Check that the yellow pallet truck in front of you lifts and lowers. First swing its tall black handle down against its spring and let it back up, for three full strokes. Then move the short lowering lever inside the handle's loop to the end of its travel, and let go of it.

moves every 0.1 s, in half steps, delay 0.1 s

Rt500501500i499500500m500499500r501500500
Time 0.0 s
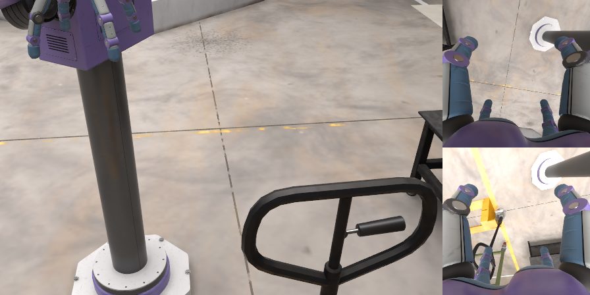C533 R430583481500600500578501563195t500390679i609500679m500609679r391500679 L513582653500600500454500411195t500610679i610500679m500390679r390500679

R506504494501500499500t500512500i488500500m500488500r512500500
R513510487506502497500
R524518473513504493500t500510499i489500499m500489499r511500499
R537528458520506489500t500506499i490500499m500490499r510500499
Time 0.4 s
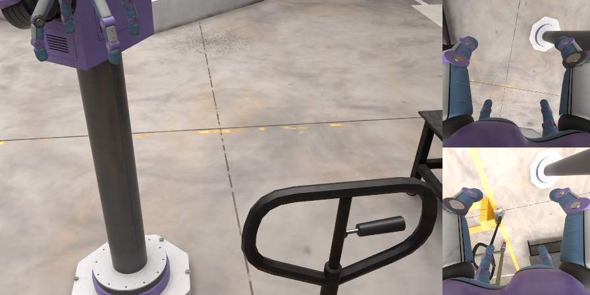C533 R433585478502600504579495562175t500402679i597500679m500597679r403500679 L513582653500600500454500411195t500610679i610500679m500390679r390500679

R549538444524510485500t500505500i489500500m500489500r511500500
R554544435528514480500t500506500i488500500m500488500r512500500
R556548431533516476500t500507500i487500500m500487500r513500500
R554552430533518473500t500508500i488500500m500488500r512500500
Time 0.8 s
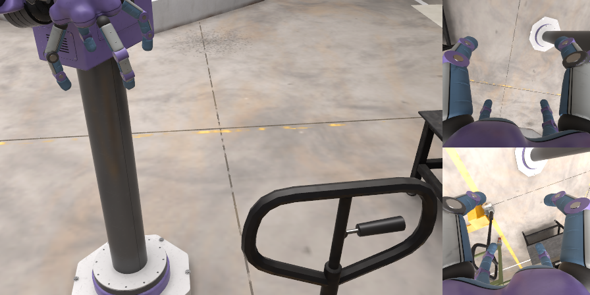C533 R446595463520594528581468548150t500412679i581500679m500581679r419500679 L513582652500600500454500411195t500610679i610500679m500390679r390500679

R553554428533520473500t500508500i488500500m500488500r512500500
R551554430533520471500t500509500i488500500m500488500r512500500
R547556431531520469500t500509500i488500500m500488500r512500500
R547556431531522469500t500510500i488500500m500488500r512500500
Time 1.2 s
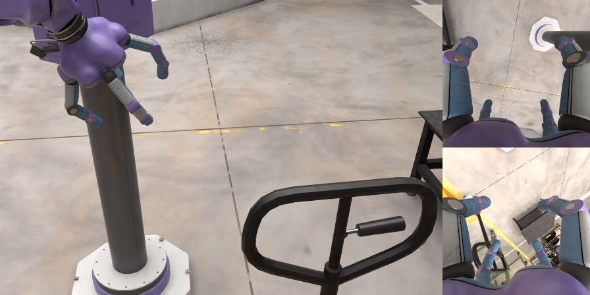C533 R458606449545577545577441525125t500423679i567500679m500567679r433500679 L513582652500600500454500411195t500610679i610500679m500390679r390500679

R549554433531522469500t500510500i488500500m500488500r512500500
R546554435530522468500t500512500i488500500m500488500r512500500
R540552438527522471500t500512500i495500500m500495500r505500500
R536546445524522473500t500512500i495500500m500495500r505500500
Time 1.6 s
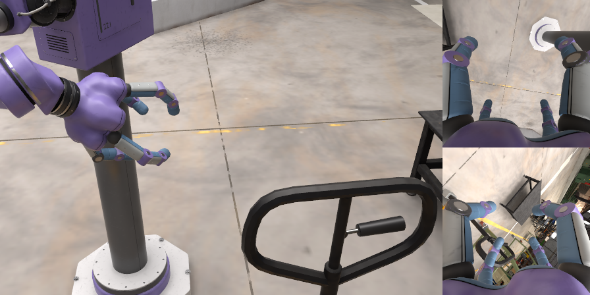C533 R466616437565556551565424501101t500435679i556500679m500556679r444500679 L513582652500600500454500411195t500610679i610500679m500390679r390500679

R534540452523520475500t500512500i497500500m500497500r503500500
R537544447524522473500t500503500i493500499m500493499r507500499
R543552441527526471500t500502500i499500500m500499500r501500500
R544558440529528469500t500505499i494500499m500494499r506500499
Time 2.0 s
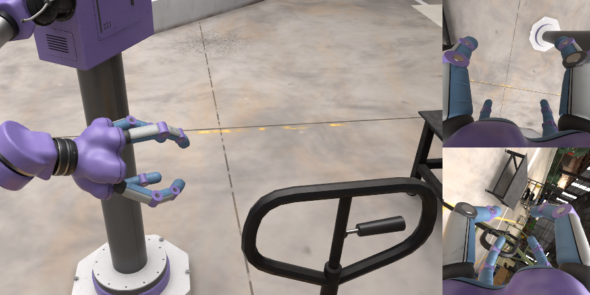C533 R476627424584528547544415472088t500444679i551500678m500551678r449500678 L513582652500600500454500411195t500610679i610500679m500390679r390500679

R544558440530530471500t500513497i485500496m500485496r515500496
R546558438531530469500t500501500i499500500m500499500r501500500
R546558438531532469500t500498501i506500501m500506501r494500501
R546556441531532472500t500495502
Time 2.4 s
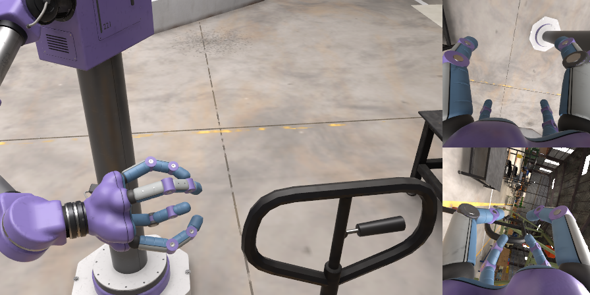C533 R485637412594502533520417449079t500449678i547500678m500547678r453500678 L513582652500600500454500411195t500610679i610500679m500390679r390500679

R546554441530532473500
R543550447528530478500
R537544455524526482500
R527530465517520486500
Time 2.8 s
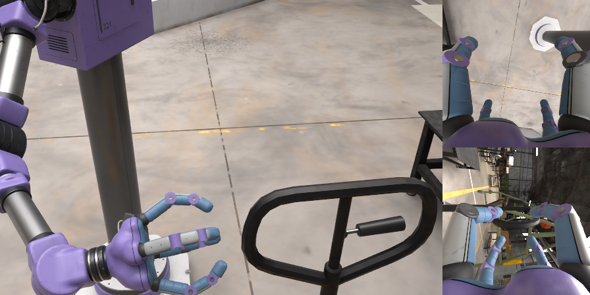C533 R494648400597481512494428431086t500447679i552500678m500552678r448500678 L513582652500600500454500411195t500610679i610500679m500390679r390500679

R517518475511514492500
R509508486507510496500
hold
hold
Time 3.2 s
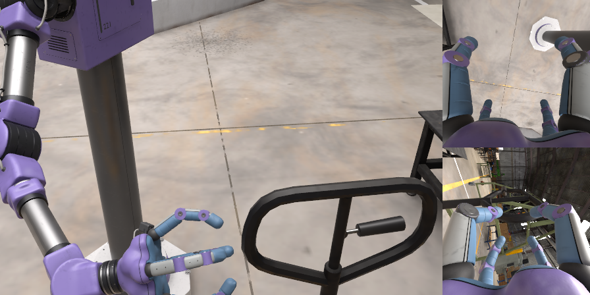C533 R496650397597476503486433427086t500447679i552500678m500552678r448500678 L513582653500600500454500411195t500610679i610500679m500390679r390500679

hold
R508496500t500504500i497500501m500497501r503500501
R521494499t500505500i496500501m500496501r504500501
R537490500t500505500i495500500m500495500r505500500
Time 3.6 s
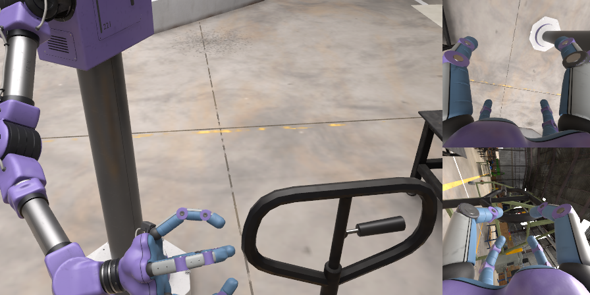C533 R499649397597476503486433427079t500451679i550500679m500550679r450500679 L513582653500600500454500411195t500610679i610500679m500390679r390500679

R548486500t500505500i494500500m500494500r506500500
R557484500t500505500i494500500m500494500r506500500
R559486500t500505500i495500500m500495500r505500500
R554486503t500505500i494500500m500494500r506500500
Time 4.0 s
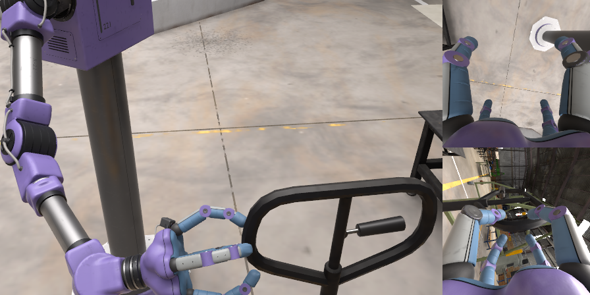C533 R511646397597476503486433427067t500457679i543500679m500544679r456500679 L513582652500600500454500411195t500610679i610500679m500390679r390500679

R545488503t500505500i494500500m500494500r506500500
R531492500t500505500i494500500m500494500r506500500
R521496499t500505500i494500500m500494500r506500500
R511498500t500505500i494500500m500494500r506500500
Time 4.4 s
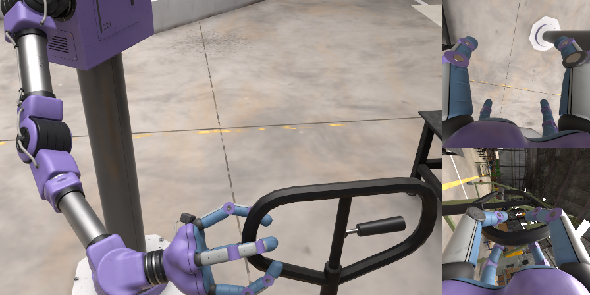C533 R518645397597476503486433427053t500464679i537500679m500537679r463500679 L513582652500600500454500411195t500610679i610500679m500390679r390500679

Rt500505500i494500500m500494500r506500500
Rt500505500i494500500m500494500r506500500
R500500500t500505500i494500500m500494500r506500500
Rt500505500i494500500m500494500r506500500
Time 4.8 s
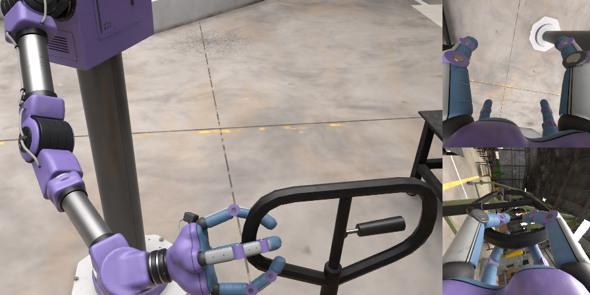C533 R518645397597476503486433427040t500470679i530500679m500530679r470500679 L513582653500600500454500411195t500610679i610500679m500390679r390500679

R501500501t500505500i494500500m500494500r506500500
R498500513497498500500t500505500i494500500m500494500r506500500
R495500532494494500500t500505500i494500499m500494499r506500499
R491500559490490499500t500505500i494500499m500493499r507500499
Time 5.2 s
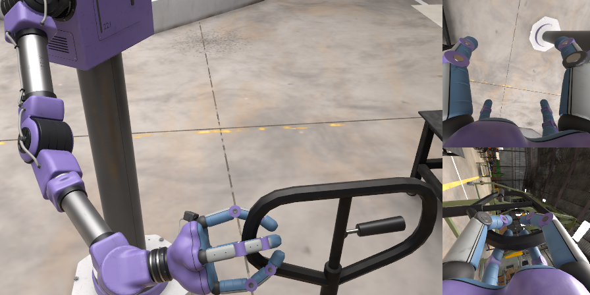C533 R518645401597476505487431428029t500475679i524500679m500524679r476500679 L513582652500600500454500411195t500610679i610500679m500390679r390500679

R487504583484486496500t500505500i494500500m500494500r506500500
R484508614480484494500t500505500i495500500m504495498r503498499
R482512636479482496500t500505500i495500500m506493497
R481518646477482497500t500505500i494500500
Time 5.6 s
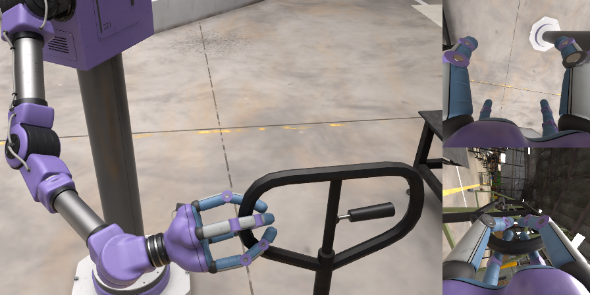C533 R514647425595476521494421438030t500482679i517500679m492532682r472505681 L513582652500600500454500411195t500610679i610500679m500390679r390500679

R481522646476482496500t500505500i494500500
R481528646476482496500t500505500i494500500m508491497
R483532646477482497500t500506500i494500499m508491497
R483538643476482498500t500506500i494500499
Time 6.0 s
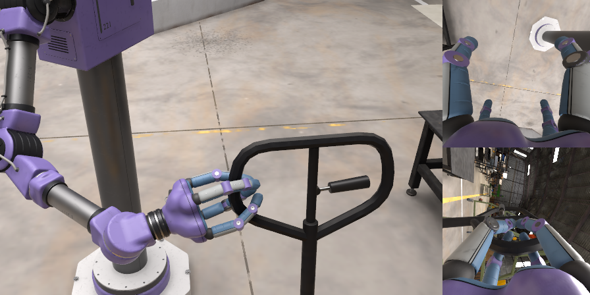C533 R510653453591480536499412452024t500488680i511501680m492532682r473505681 L513582652500600500454500411195t500610679i610500679m500390679r390500679

R482544641476484498500t500506499i494500499m508492497
R480550640479486498500t500503498i495499497m509489496r508495497
R482554638479488498500t500503497i494498496m509487495r510494496
R482560636477488500500
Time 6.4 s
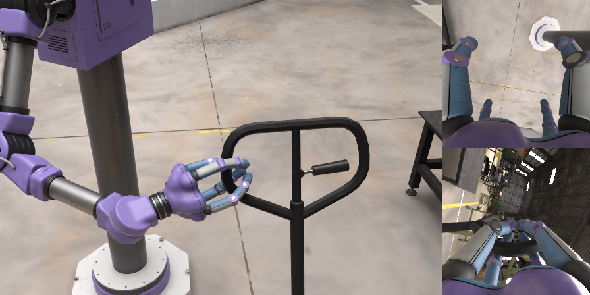C533 R506662478588484545502406465021t500490679i510502679m491531681r474506680 L513582652500600500454500411195t500610679i610500679m500390679r390500679

R481564631477488500500
R481570629477490500500
R481574626477492500500t500502498i496498497
R481580623477492500500
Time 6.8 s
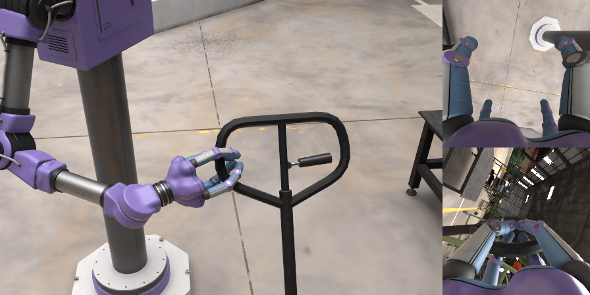C533 R503675503584492553503402480019t500490678i510502679m490529680r475505679 L513582652500600500454500411195t500610679i610500679m500390679r390500679

R481584620479494498500
R481590617479496498500
R481596614480496500500i496499498
R482600610480496500500t500501499
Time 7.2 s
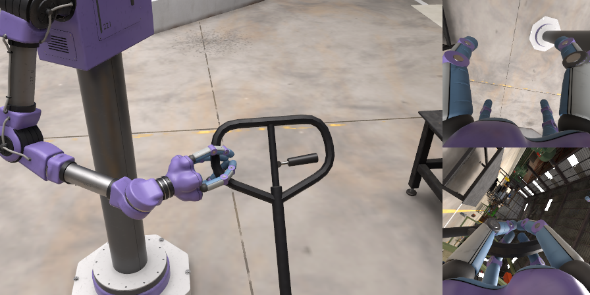C533 R499692526582499557502400495019t500490678i510503678m489529679r476505679 L513582652500600500454500411195t500610679i610500679m500390679r390500679

R482602605479498498500
R484602597482498498500
R484598589484498498500
R484588575484500498500
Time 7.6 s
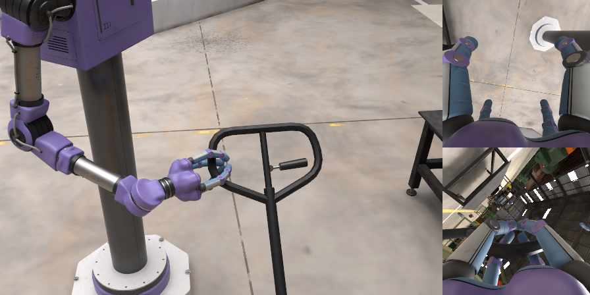C533 R497710545581504559500400507019t500490678i510503678m489529679r476505679 L513582652500600500454500411195t500610679i610500679m500390679r390500679

R485578562487500498500r506495498
R488560545492500500500
R490544532494502500500
R490532521
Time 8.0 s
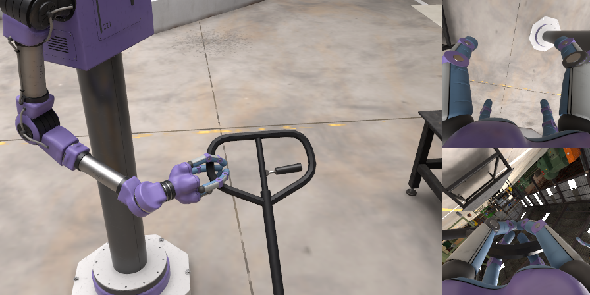C533 R496720553581506559498401513020t500490678i510503678m488529679r476505679 L513582652500600500454500411195t500610679i610500679m500390679r390500679

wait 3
Ri497499498
hold
R493516510
R494508503
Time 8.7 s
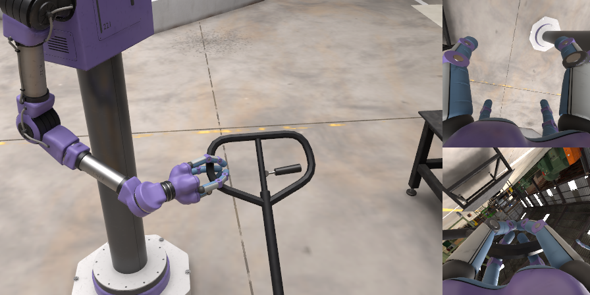C533 R496721553581507559499401514019t500490678i510503678m488529679r476505679 L513582652500600500454500411195t500610679i610500679m500390679r390500679

R496496493501502501500
R499472473507502501500
R500448452511502503500
R503430432514502503500
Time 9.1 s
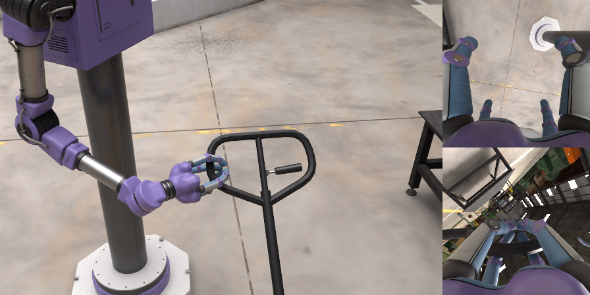C533 R497713547580506559501400509017t500490678i510503678m491526679r479503678 L513582652500600500454500411195t500610679i610500679m500390679r390500679

R505422422516504502500
R506418412518504502500
R508418405518506502500
R509420401520506500500
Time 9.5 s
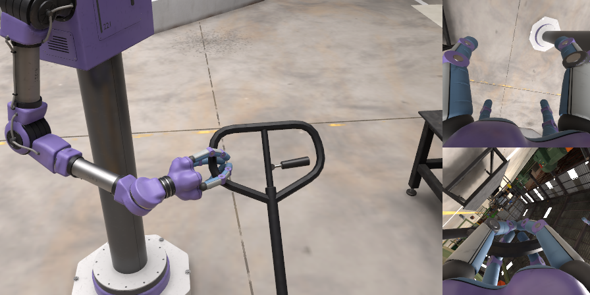C533 R499694528581501559504400497016t500490678i510503678m492526679r479503678 L513582652500600500454500411195t500610679i610500679m500390679r390500679

R511424400520508500500
R511426397520510500500
R511430394521510499500t500501499
R512434390521510499500
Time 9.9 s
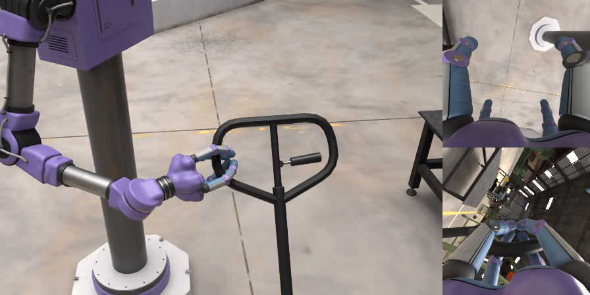C533 R502677506583494556505402482016t500490677i510503678m493525679r479503678 L513582652500600500454500411195t500610679i610500679m500390679r390500679

R512436387521512499500
R512440384521514499500
R514444383521514499500
R514450380523514497500
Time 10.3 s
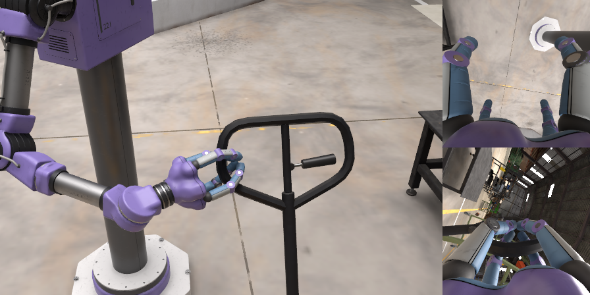C533 R506662481586487549504406467015t500490677i510503678m493524678r479503678 L513582652500600500454500411195t500610679i610500679m500390679r390500679

R514454377523516497500
R514458374523518500500
R515462373523520500500
R515466370524520499500
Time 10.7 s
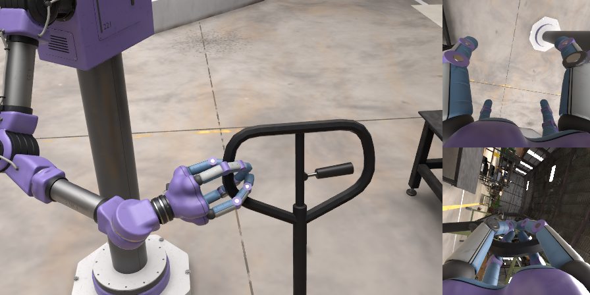C533 R510653457590481540502411454015t500490677i510503678m494524678r479503678 L513582652500600500454500411195t500610679i610500679m500390679r390500679

R515470370524520499500
R514476369524522502500
R512482370524524502500
R512486376521524502500
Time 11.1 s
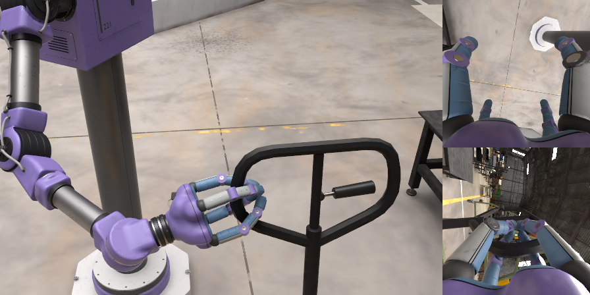C533 R514647429594477526497420440015t500490677i510503678m495524678r479503678 L514582652500600500454500411195t500610679i610500679m500390679r390500679

R512492384521522502500
R509496401520520503500
R508498419516518502500
R505500442511516503500
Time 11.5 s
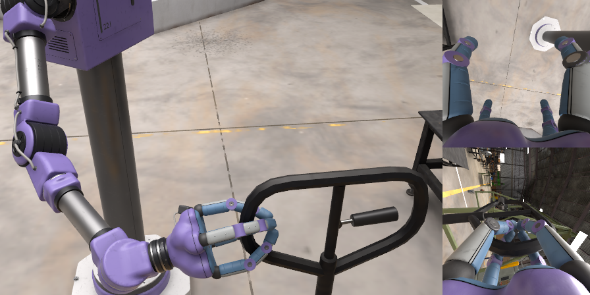C533 R517644406596476512491429430014t500490677i510503678m495524678r479503678 L514582652500600500454500411195t500610679i610500679m500390679r390500679

R502502465507512501500
R497502491501506501500
R498502518497500500500
R493502552492494497500t500498501i500499501m500501502r500500501 L500500500
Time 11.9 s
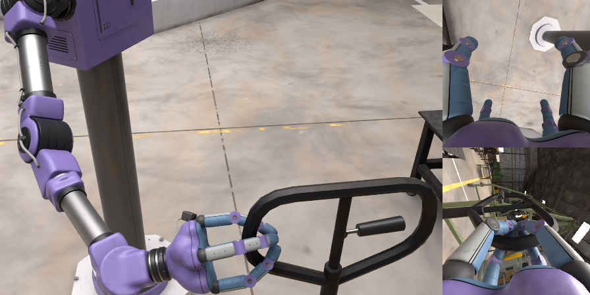C533 R517645401597476506488431429011t500490677i510503678m499520677r482501677 L513582652500600500454500411195t500610679i610500679m500390679r390500679

R487504583486488497500t500499501i499499501m501503502r497499502
R484508612482484496500t500500501i498499501m504500500
R483512631479482496500
R482518644477482497500t500502500m509494498r505493498
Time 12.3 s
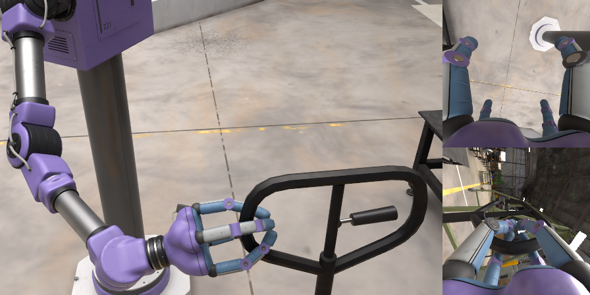C533 R514646421595476519493423437023t500488679i510502680m491531681r473508681 L513582652500600500454500411195t500610679i610500679m500390679r390500679

R482522647476482496500t500503500m509494498
R483526646476482496500t500500499i497499498m509492497r508492497
R483532643477482497500t500501498i494499496m509489496r510492496
R482538641477484497500m509489496
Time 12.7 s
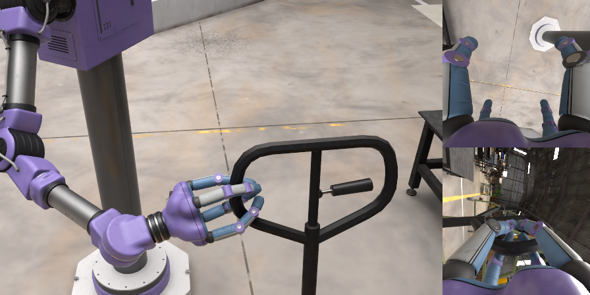C533 R510652450592479534499413450022t500489678i509503679m491530680r474507680 L513582652500600500454500411195t500610679i610500679m500390679r390500679

R482542641479484498500
R482548638477486500500
R482554636477486500500
R481560634477488500500
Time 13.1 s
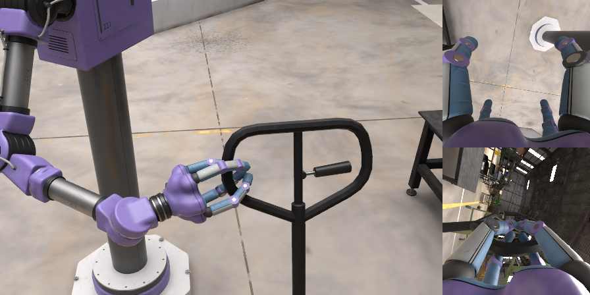C533 R506662478588485546502406465020t500489678i508503679m491529679r476507679 L513582652500600500454500411195t500610679i610500679m500390679r390500679

R481564631477490500500
R481570629479490498500i496499498
R482574624479490498500
R482580621477492500500m510492498
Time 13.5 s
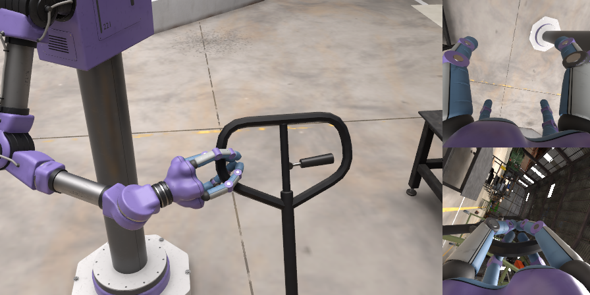C533 R502675503584491553503402480020t500489678i508503679m490529679r476506679 L513582652500600500454500411195t500610679i610500679m500390679r390500679

R482584619479494501500
R483590617480496500500
R482594613479496498500r507494498
R482600610479496498500
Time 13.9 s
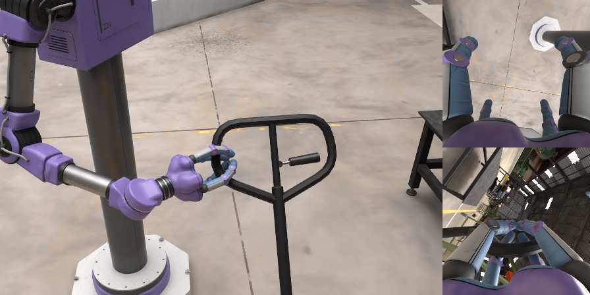C533 R499692526582498557502400495020t500489678i508503679m489529679r477506679 L513582652500600500454500411195t500610679i610500679m500390679r390500679

R481602606480496500500
R482602599482498498500
R484598589483500497500
R485590576484500498500
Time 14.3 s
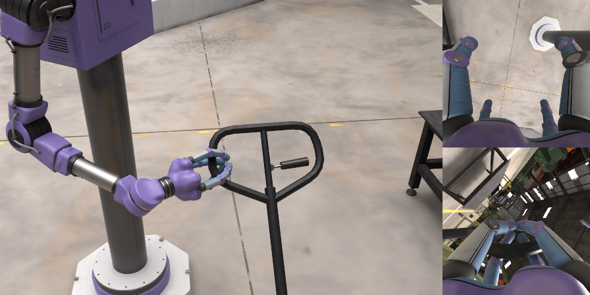C533 R497708543581503558500400506020t500489678i508503679m489529679r477506679 L513582652500600500454500411195t500610679i610500679m500390679r390500679

R487580564487500501500
R488562548492500500500
R490548535494500500500
R491534523
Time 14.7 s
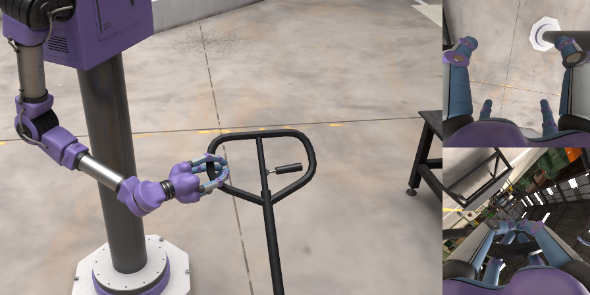C533 R496720553581506558498401513020t500489678i508503679m488529679r477506679 L513582652500600500454500411195t500610679i610500679m500390679r390500679

Rt500500499
hold
hold
hold
hold
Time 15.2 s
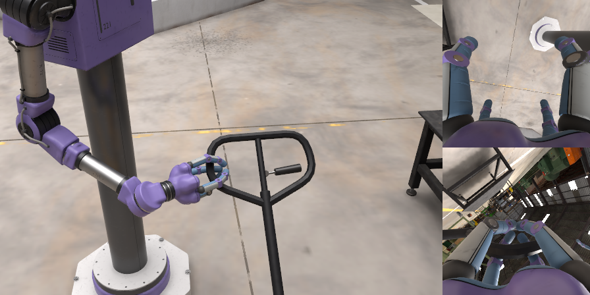C533 R496721553581507559499401514021t500488677i508503678m488529679r477506679 L513582652500600500454500411195t500610679i610500679m500390679r390500679

R494508503t500501500
R496492490504502501500
R500470472508502503500
R502448451510502501500
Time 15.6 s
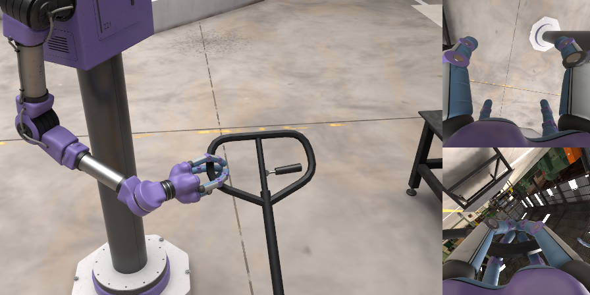C533 R496716550581507559500401511018t500488678i508503678m492526679r479504679 L513582652500600500454500411195t500610679i610500679m500390679r390500679

R503430432513502502500 L500500500
R506422421517502503500
R506418412518504502500
R509418407520506500500
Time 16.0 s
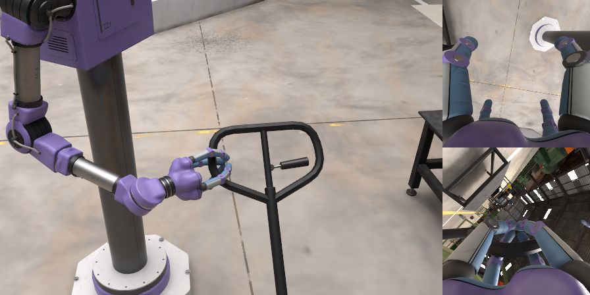C533 R498698533581502559503400500018t500488678i508503678m492526679r480503678 L514582652500600500454500411195t500610679i610500679m500390679r390500679

R509422404520506500500t500502499
R509424398520508500500
R512428395520508500500
R512430393520510500500
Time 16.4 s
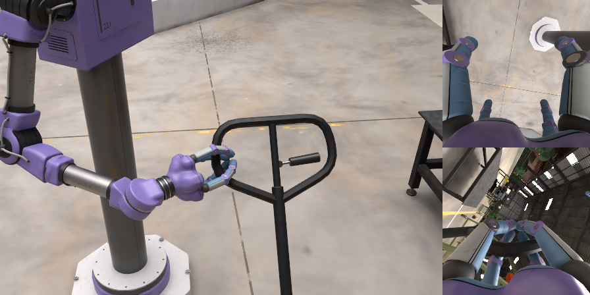C533 R502680511582495557505401485017t500489677i508503678m492525679r480503678 L513582652500600500454500411195t500610679i610500679m500390679r390500679

R512434390521512499500
R512438387521512499500
R514442383521512499500
R514446380521514499500
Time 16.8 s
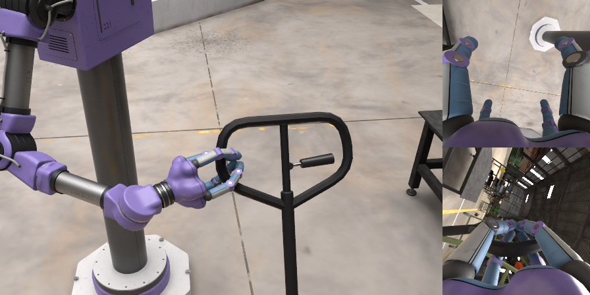C533 R505665487585488551504405470017t500489677i508503678m493525678r480503678 L514582652500600500454500411195t500610679i610500679m500390679r390500679

R515450378523516500500
R514454377523518500500
R514458374523518500500
R515462373524518499500
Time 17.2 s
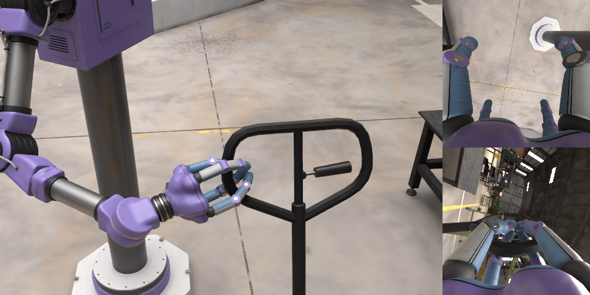C533 R510653457590481540502412453016t500489677i508503678m494524678r480503678 L514582652500600500454500411195t500610679i610500679m500390679r390500679

R515468370524520499500
R514472369523522500500
R514476369524522502500
R514482369524522502500
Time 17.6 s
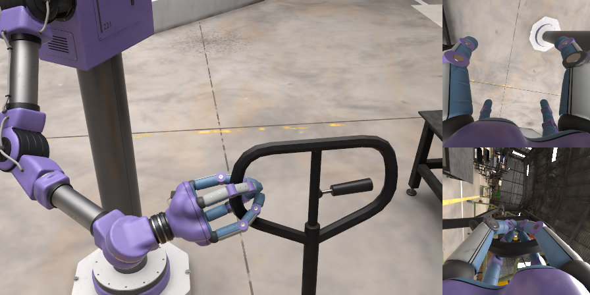C533 R514646428594476525496421439016t500489677i508503678m495524678r480503678 L514582652500600500454500411195t500610679i610500679m500390679r390500679

R514488377523524503500
R512492387520522503500
R509496401517520503500
R508498419516518502500
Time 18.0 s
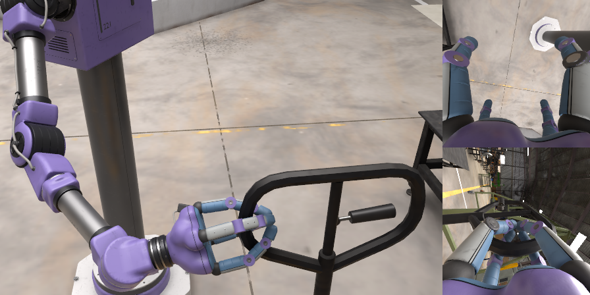C533 R517644407596475513491428431016t500489677i508503678m496524678r480503678 L514582652500600500454500411195t500610679i610500679m500390679r390500679

R503500443511514503500
R500502466507510501500
R497502494501506501500
R498502524497500500500
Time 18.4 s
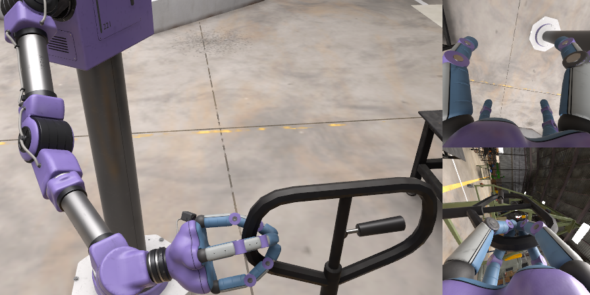C533 R518645400597476506487432428013t500489677i508503678m500521677r483500677 L514582652500600500454500411195t500610679i610500679m500390679r390500679

R491502557490494499500
R488504585486488497500
R485508613482484496500
R483512634479482496500
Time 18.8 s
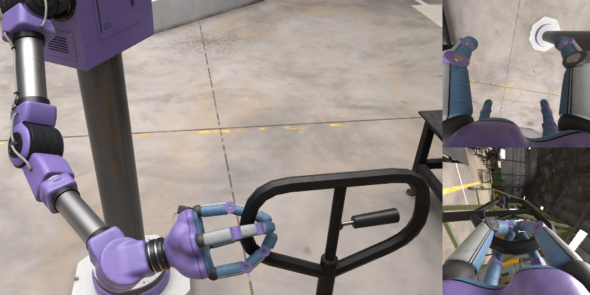C533 R514646418595476518493424436020t500489677i508503678m493529680r476507680 L513582652500600500454500411195t500610679i610500679m500390679r390500679

R482518644479482496500
R482522647477482497500
R483528646477482497500
R483534643477482497500
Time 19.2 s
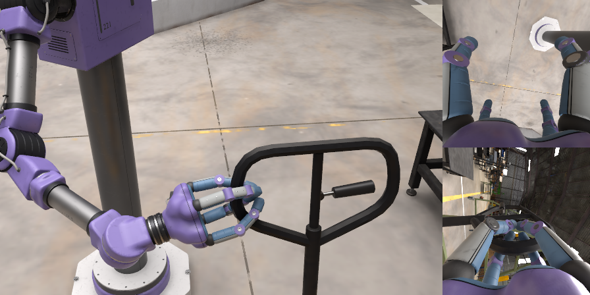C533 R511651447592479532498414449020t500489677i508503678m492529680r476507679 L513582652500600500454500411195t500610679i610500679m500390679r390500679

R482538641477482497500
R480544640477484497500t500501499
R482550638476486498500
R482554636477488500500
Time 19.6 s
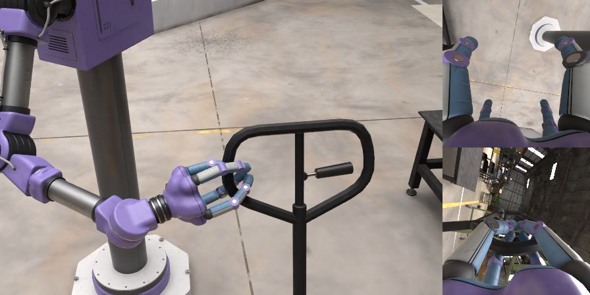C533 R507659472588483543501408462020t500489677i508503678m492529680r477507679 L513582652500600500454500411195t500610679i610500679m500390679r390500679

R482560633477488500500t500501500
R482564630477488500500
R482570627479490498500
R482574624479492498500
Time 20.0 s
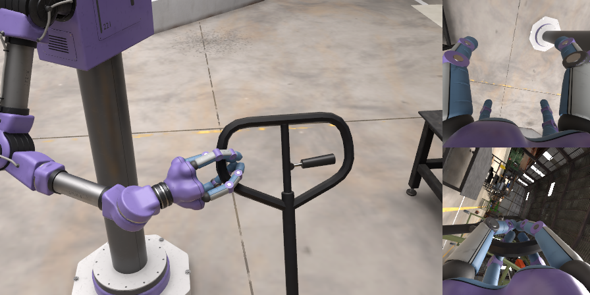C533 R503672498585490552503403476020t500488678i508503678m490528679r477507679 L513582652500600500454500411195t500610679i610500679m500390679r390500679

R482580621477492500500
R482586619479494501500
R482590616480494500500
R482596613479496498500
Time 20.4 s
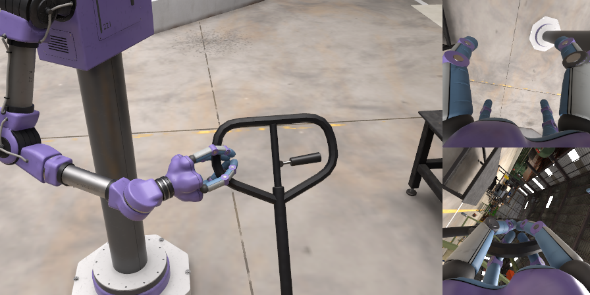C533 R500690524582498557502400493020t500489678i508503678m489528679r477506679 L513582652500600500454500411195t500610679i610500679m500390679r390500679

R484600609479496498500
R482602605480496500500
R482602596482498498500
R484598589482500498500
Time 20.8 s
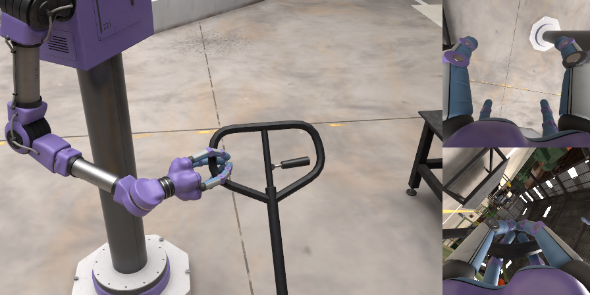C533 R497708543581503558500400506020t500489678i508503678m489529679r477506679 L513582652500600500454500411195t500610679i610500679m500390679r390500679

R487590575484500498500
R487578561489500500500
R488562545492500500500
R491548534494500500500
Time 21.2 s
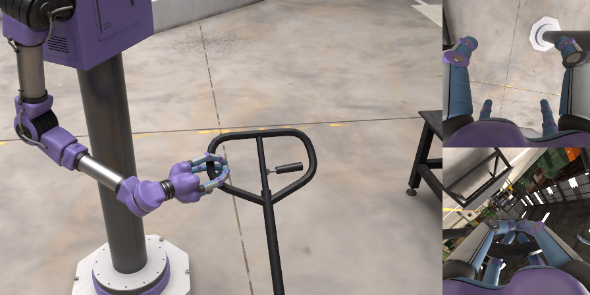C533 R496719552581506558498401513021t500489678i508503678m488529679r477506679 L513582652500600500454500411195t500610679i610500679m500390679r390500679

R491532523
R493524515
hold
hold
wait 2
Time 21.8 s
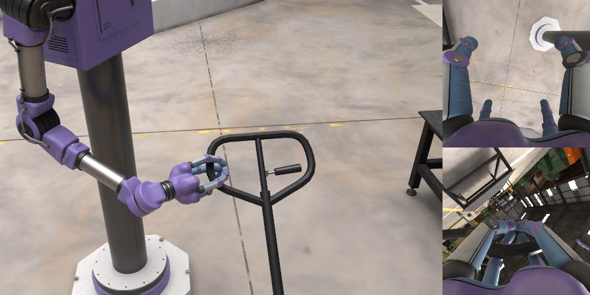C533 R496720553581507558498401514021t500489678i508503678m488529679r477506679 L513582652500600500454500411195t500610679i610500679m500390679r390500679

R494508503t500498500i501499499m508494498r503496498
R496494490504500501500t500481503i520499503m508507500r488496500
R500472472508502503500t500460503i547498505m508522500r474496501
R503450452511502503500t500456501i548499503m508526500r468496501
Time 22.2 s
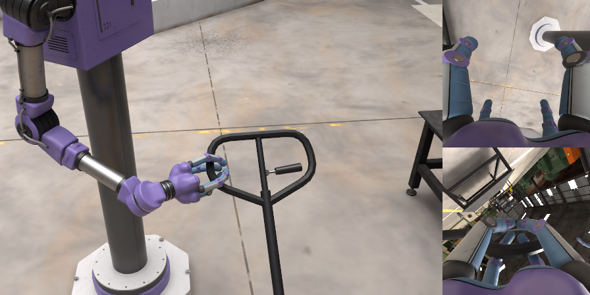C533 R496715548581506559501400510061t500461681i535502682m488542679r462507679 L513582652500600500454500411195t500610679i610500679m500390679r390500679

R506430435513502502500t500471498i530499498m510527499r471495499
R508422422516502502500t500486498i517499496m512520499r475494498
R509420415518502502500t500496499m514514499r481494498
R511422411518504502500m515507499r487493498
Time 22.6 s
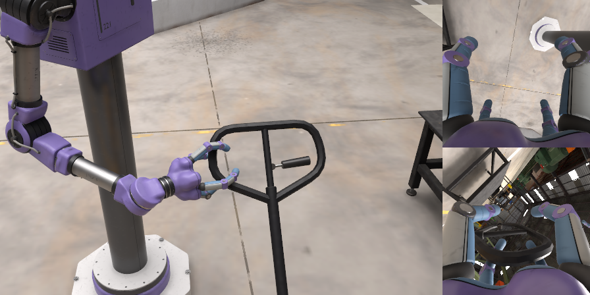C533 R499696531581502559504400498109t500440679i559501679m490568677r433507677 L513582652500600500454500411195t500610679i610500679m500390679r390500679

R511424405520506500500i502499500m515501500r494492500
R512424401518506499500m516497500r499491500
R512426398518506499500m517495500r503491501
R512430395518508499500m515493501r505490501
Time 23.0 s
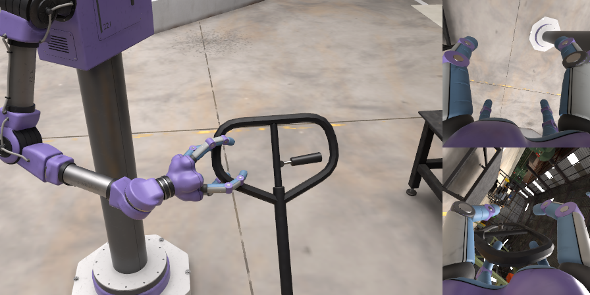C533 R501681512582496557505401485109t500440679i560500679m495568678r430503677 L514582652500600500454500411195t500610679i610500679m500390679r390500679

R512434393520510497500m516492500r507490501
R512436390520512497500m516492500r507490501
R514442386520512497500m515492499r508492500
R512446384520514497500r508493500
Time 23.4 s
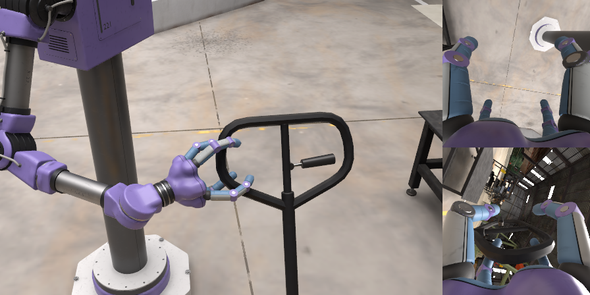C533 R506665485585488550505405469103t500440679i560500679m503562679r437497679 L514582652500600500454500411195t500610679i610500679m500390679r390500679

R512450381520516497500m511494499r507495500
R512452378521516496500m509494499r506496500
R514456377521516496500r505497500
R515462376521518496500m507494499r505498499
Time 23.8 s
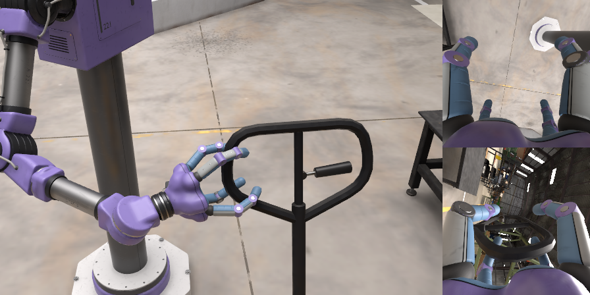C533 R510654459590481541502411454102t500440679i560500679m505561679r440496679 L514582652500600500454500411195t500610679i610500679m500390679r390500679

R514466374521520499500m506494499r504499499
R514470374521520499500r503500499
R515474376521520499500m505494500r502500500
R515480378521520499500m504494500r502501500
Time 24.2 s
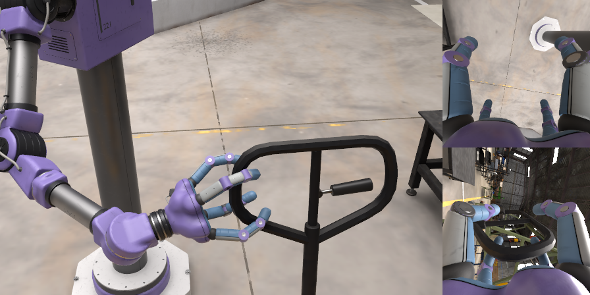C533 R514647432594477527498420440102t500440679i560500679m504561679r442497679 L514582652500600500454500411195t500610679i610500679m500390679r390500679

R512484387518520499500m503493499r501501500
R511490394517520500500m503492499
R511494405516520499500m503492499r500501500
R511496417514518500500m503492498
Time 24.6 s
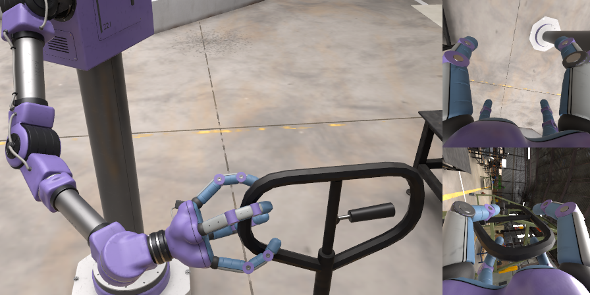C533 R516645412596476515493427432102t500440679i560500679m501562680r442499679 L513582652500600500454500411195t500610679i610500679m500390679r390500679

R509498432511516500500m504491498r499500500
R506500446508514500500r499500500
R505502462506510500500m499499500
R503500475504508499500m496505501r499501500
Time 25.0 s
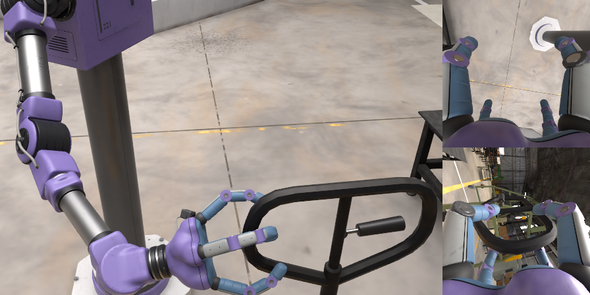C533 R518645400597476506488432428094t500440679i560500679m504554678r442499679 L513582652500600500454500411195t500610679i610500679m500390679r390500679

R494502486504508499500m496506501
R484508493504508496500r499500500
R468518496504512496500r499500500
R453530498504518496500
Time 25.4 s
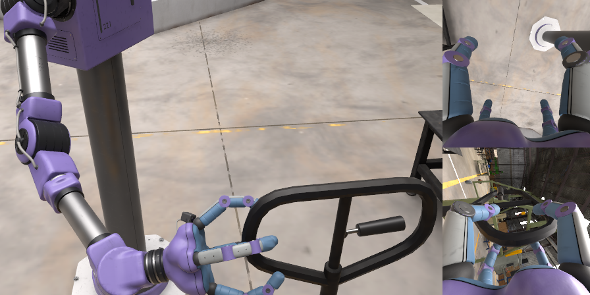C533 R514646398597474499482434427100t500440679i560500679m501559679r441500679 L514582652500600500454500411195t500610679i610500679m500390679r390500679

R439534512506518494500
R432534528509514494500
R450524549507514496500
R478510572506516500500
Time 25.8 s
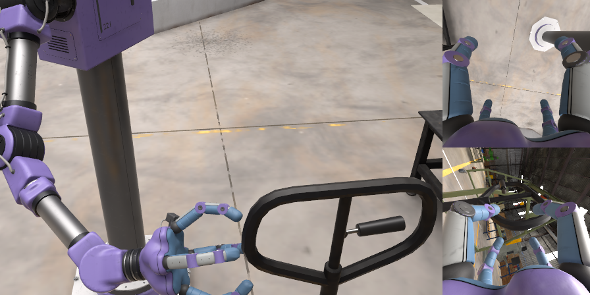C533 R502653403595472486471438427100t500440679i560500679m500559679r440500679 L513582652500600500454500411195t500610679i610500679m500390679r390500679

R515498584510518496500
R540488581518518487500
R565482560523520478500
R580480536526522472500
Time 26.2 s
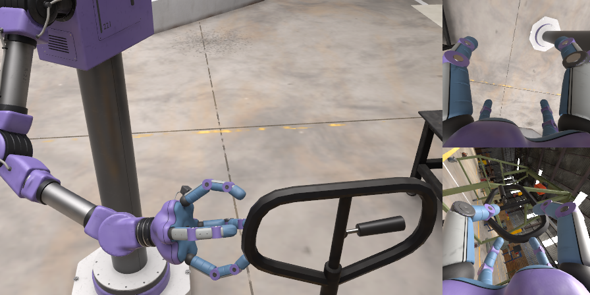C533 R511650419588465467453453425100t500440679i560500679m500559679r440500679 L513582653500600500454500411195t500610679i610500679m500390679r390500679

R592482516527524473500
R598486505524524479500
R602486504520522486500
R605488504518520493500
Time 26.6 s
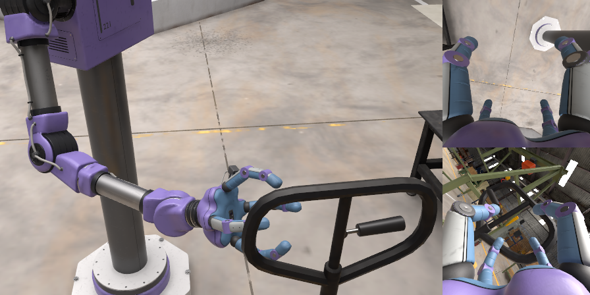C533 R532647420575461447435474428100t500440679i560500679m500559679r440500679 L513582652500600500454500411195t500610679i610500679m500390679r390500679

R602488509517518497500
R596488515516518499500
R588488520513520499500
R580486525511522500500
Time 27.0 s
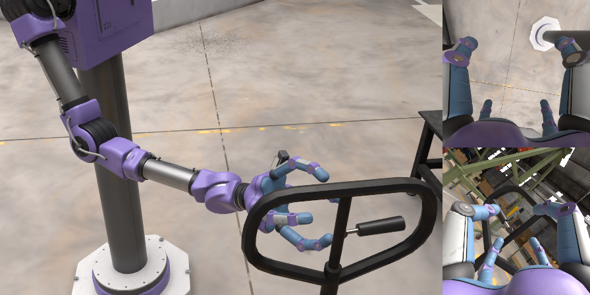C533 R552645423566466433426482436100t500440679i560500679m500559679r440500679 L513582653500600500454500411195t500610679i610500679m500390679r390500679

R569488525511522503500
R559490523511520503500
R542494517511514503500
R528494514508508503500
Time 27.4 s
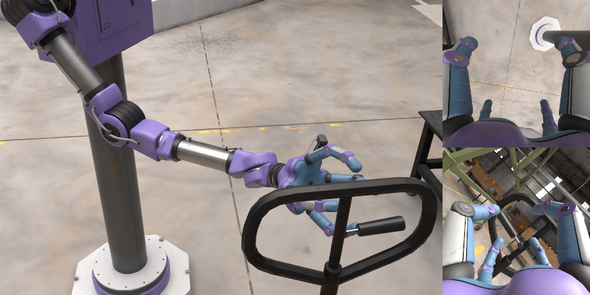C533 R563643428557472423418485444100t500440679i560500679m500559679r440500679 L513582653500600500454500411195t500610679i610500679m500390679r390500679

R514498509
R504498501501502501500
hold
hold
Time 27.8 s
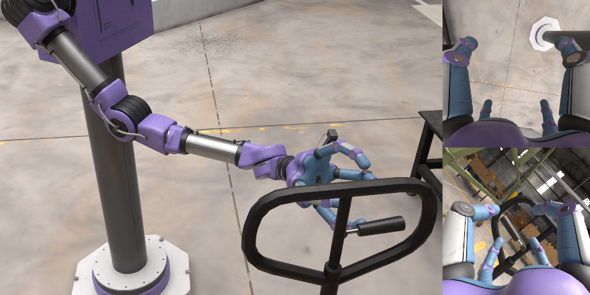C533 R564643428557474422418485445100t500440679i560500679m500559679r440500679 L513582653500600500454500411195t500610679i610500679m500390679r390500679

R500500494
R504500487
R511496477
R519496470
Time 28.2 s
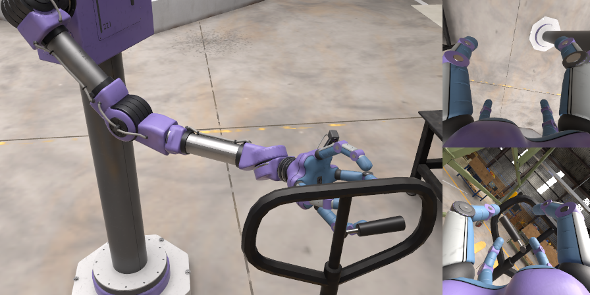C533 R565642426557473422418485445100t500440679i560500679m500559679r440500679 L513582653500600500454500411195t500610679i610500679m500390679r390500679

R523494469
R521496473
R516494479
R510492485500500500500
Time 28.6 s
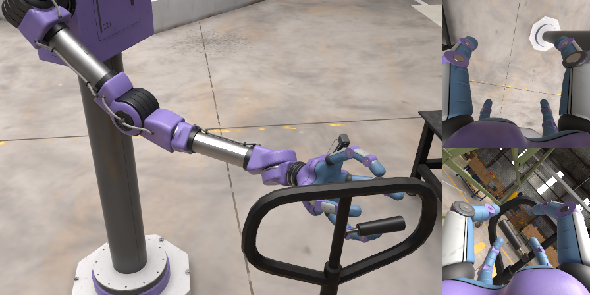C533 R569641420557473422418485445100t500440679i560500679m500559679r440500679 L513582653500600500454500411195t500610679i610500679m500390679r390500679

R504486493499500499500
R500480500497500497500
R497476506493500496500
R496468507490500493500
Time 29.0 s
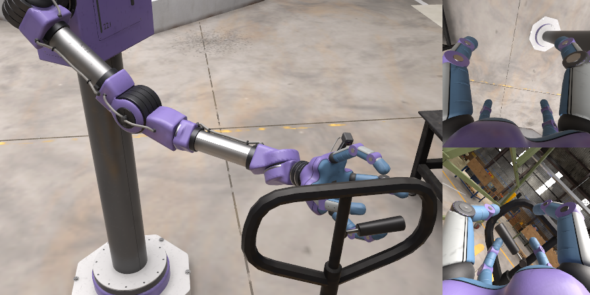C533 R569638420556470423417485446100t500440679i560500679m500559679r433499679 L513582652500600500454500411195t500610679i610500679m500390679r390500679

R494462506487500490500r507501500
R491458506486500489500r512501499
R489458503483500489500r516502499
R489460503485500490500r519502499
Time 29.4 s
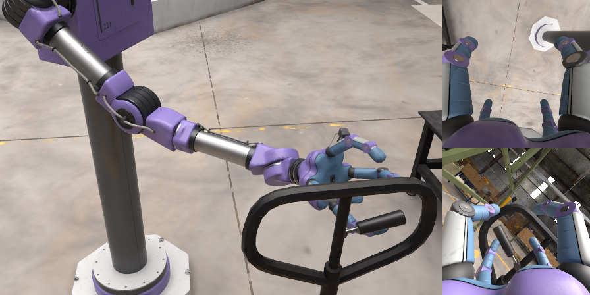C533 R568632421554461426417486447100t500440679i560500679m500559679r427497679 L514582652500600500454500411195t500610679i610500679m500390679r390500679

R489464503487500490500r522504498
R490468501489502491500r525505498
R492472500r528506497
R493476499492502497500r530507496
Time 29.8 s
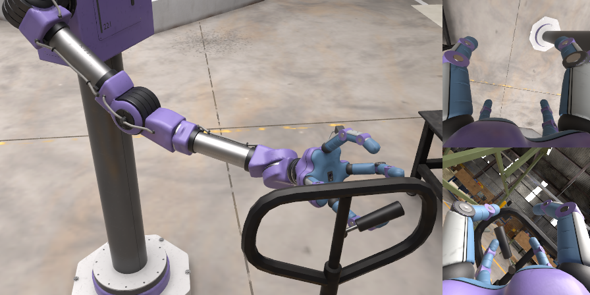C533 R566630422553457427416487447100t500440679i560500679m500559679r428496680 L514582652500600500454500411195t500610679i610500679m500390679r390500679

R494478497r531508495
Rr531509495
Rr532509494
Rr532510493
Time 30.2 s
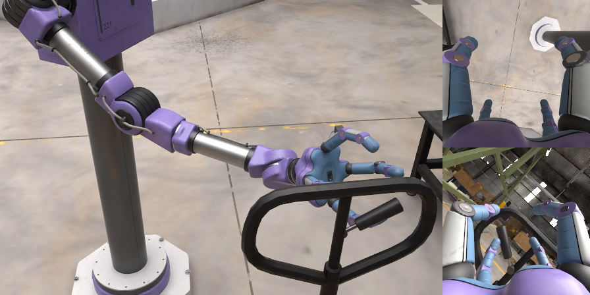C533 R566630422553456427416487447100t500440679i560500679m500559679r434496680 L514582652500600500454500411195t500610679i610500679m500390679r390500679

Rr532511493
Rr533511492
R500484497497502500500r534512492
R503490494501502501500r534512491
R507500493504502504500r534512490
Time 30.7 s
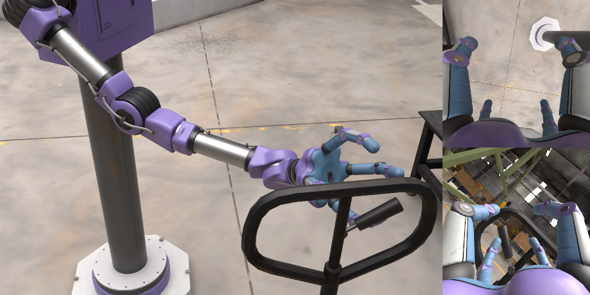C533 R567631421553458426416487447100t500440679i560500679m500559679r439499680 L514582652500600500454500411195t500610679i610500679m500390679r390500679

R510512493508502509500
R509522492511502511500
R506522492511502511500r524509492
R503520492508502509500r520508493
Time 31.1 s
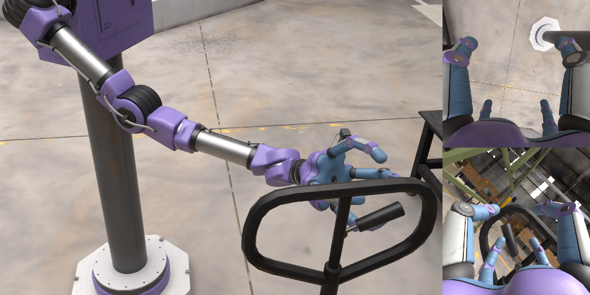C533 R569636420555467423417487446100t500440679i560500679m500559679r449501677 L514582652500600500454500411195t500610679i610500679m500390679r390500679

R500518494506502509500r516508494
R493516504503502506500r513508495
R486512514r510507496
R477510528r508505497
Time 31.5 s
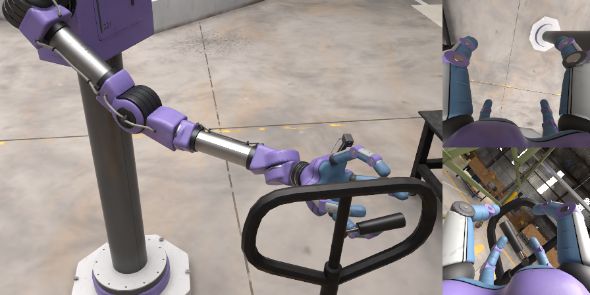C533 R569642420556474422417486445100t500440679i560500679m500559679r455505675 L514582652500600500454500411195t500610679i610500679m500390679r390500679

R469508539r503504499
R457512551r487495504
R449502556r482492505
R443496559r484492504
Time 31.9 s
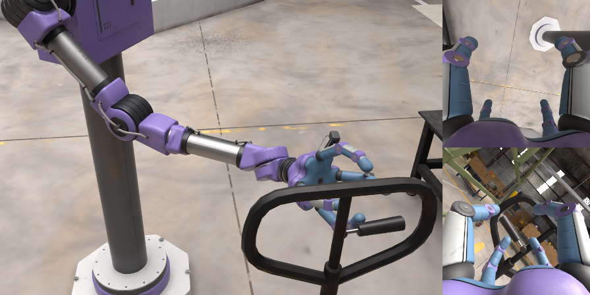C533 R560642431556474422417485445100t500440679i560500679m500559679r450504677 L513582653500600500454500411195t500610679i610500679m500390679r390500679

R444496558
R452496551
R460496542
R471498531r499500500
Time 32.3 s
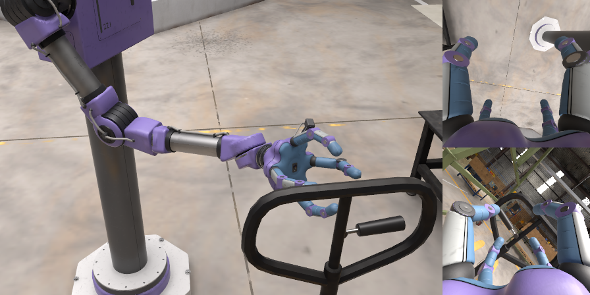C533 R550641441556474422417485445100t500440679i560500679m500559679r441500679 L513582653500600500454500411195t500610679i610500679m500390679r390500679

R480500520
R490500510
hold
hold
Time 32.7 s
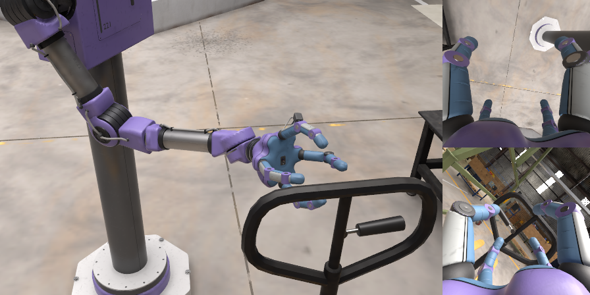C533 R547641445556473422417485446100t500440679i560500679m500559679r441500679 L513582653500600500454500411195t500610679i610500679m500390679r390500679

hold
hold
hold
hold
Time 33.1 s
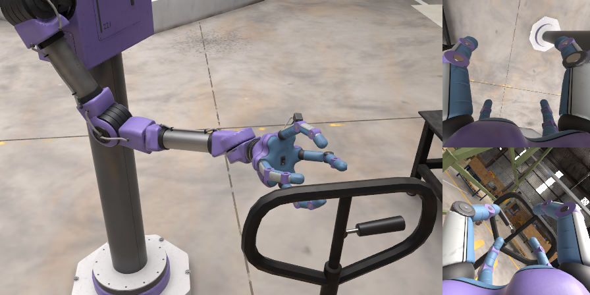C533 R547641445556473422417485446100t500440679i560500679m500559679r441500679 L513582653500600500454500411195t500610679i610500679m500390679r390500679

hold
hold
hold
hold
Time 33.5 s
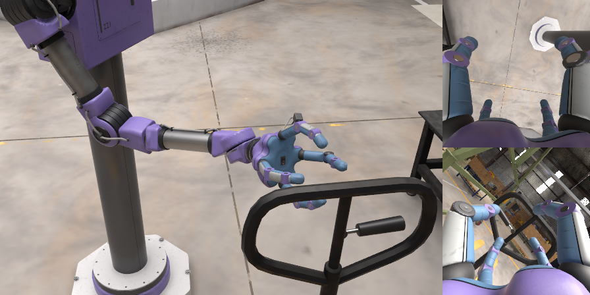C533 R547641445556473422417485446100t500440679i560500679m500559679r441500679 L513582653500600500454500411195t500610679i610500679m500390679r390500679

done
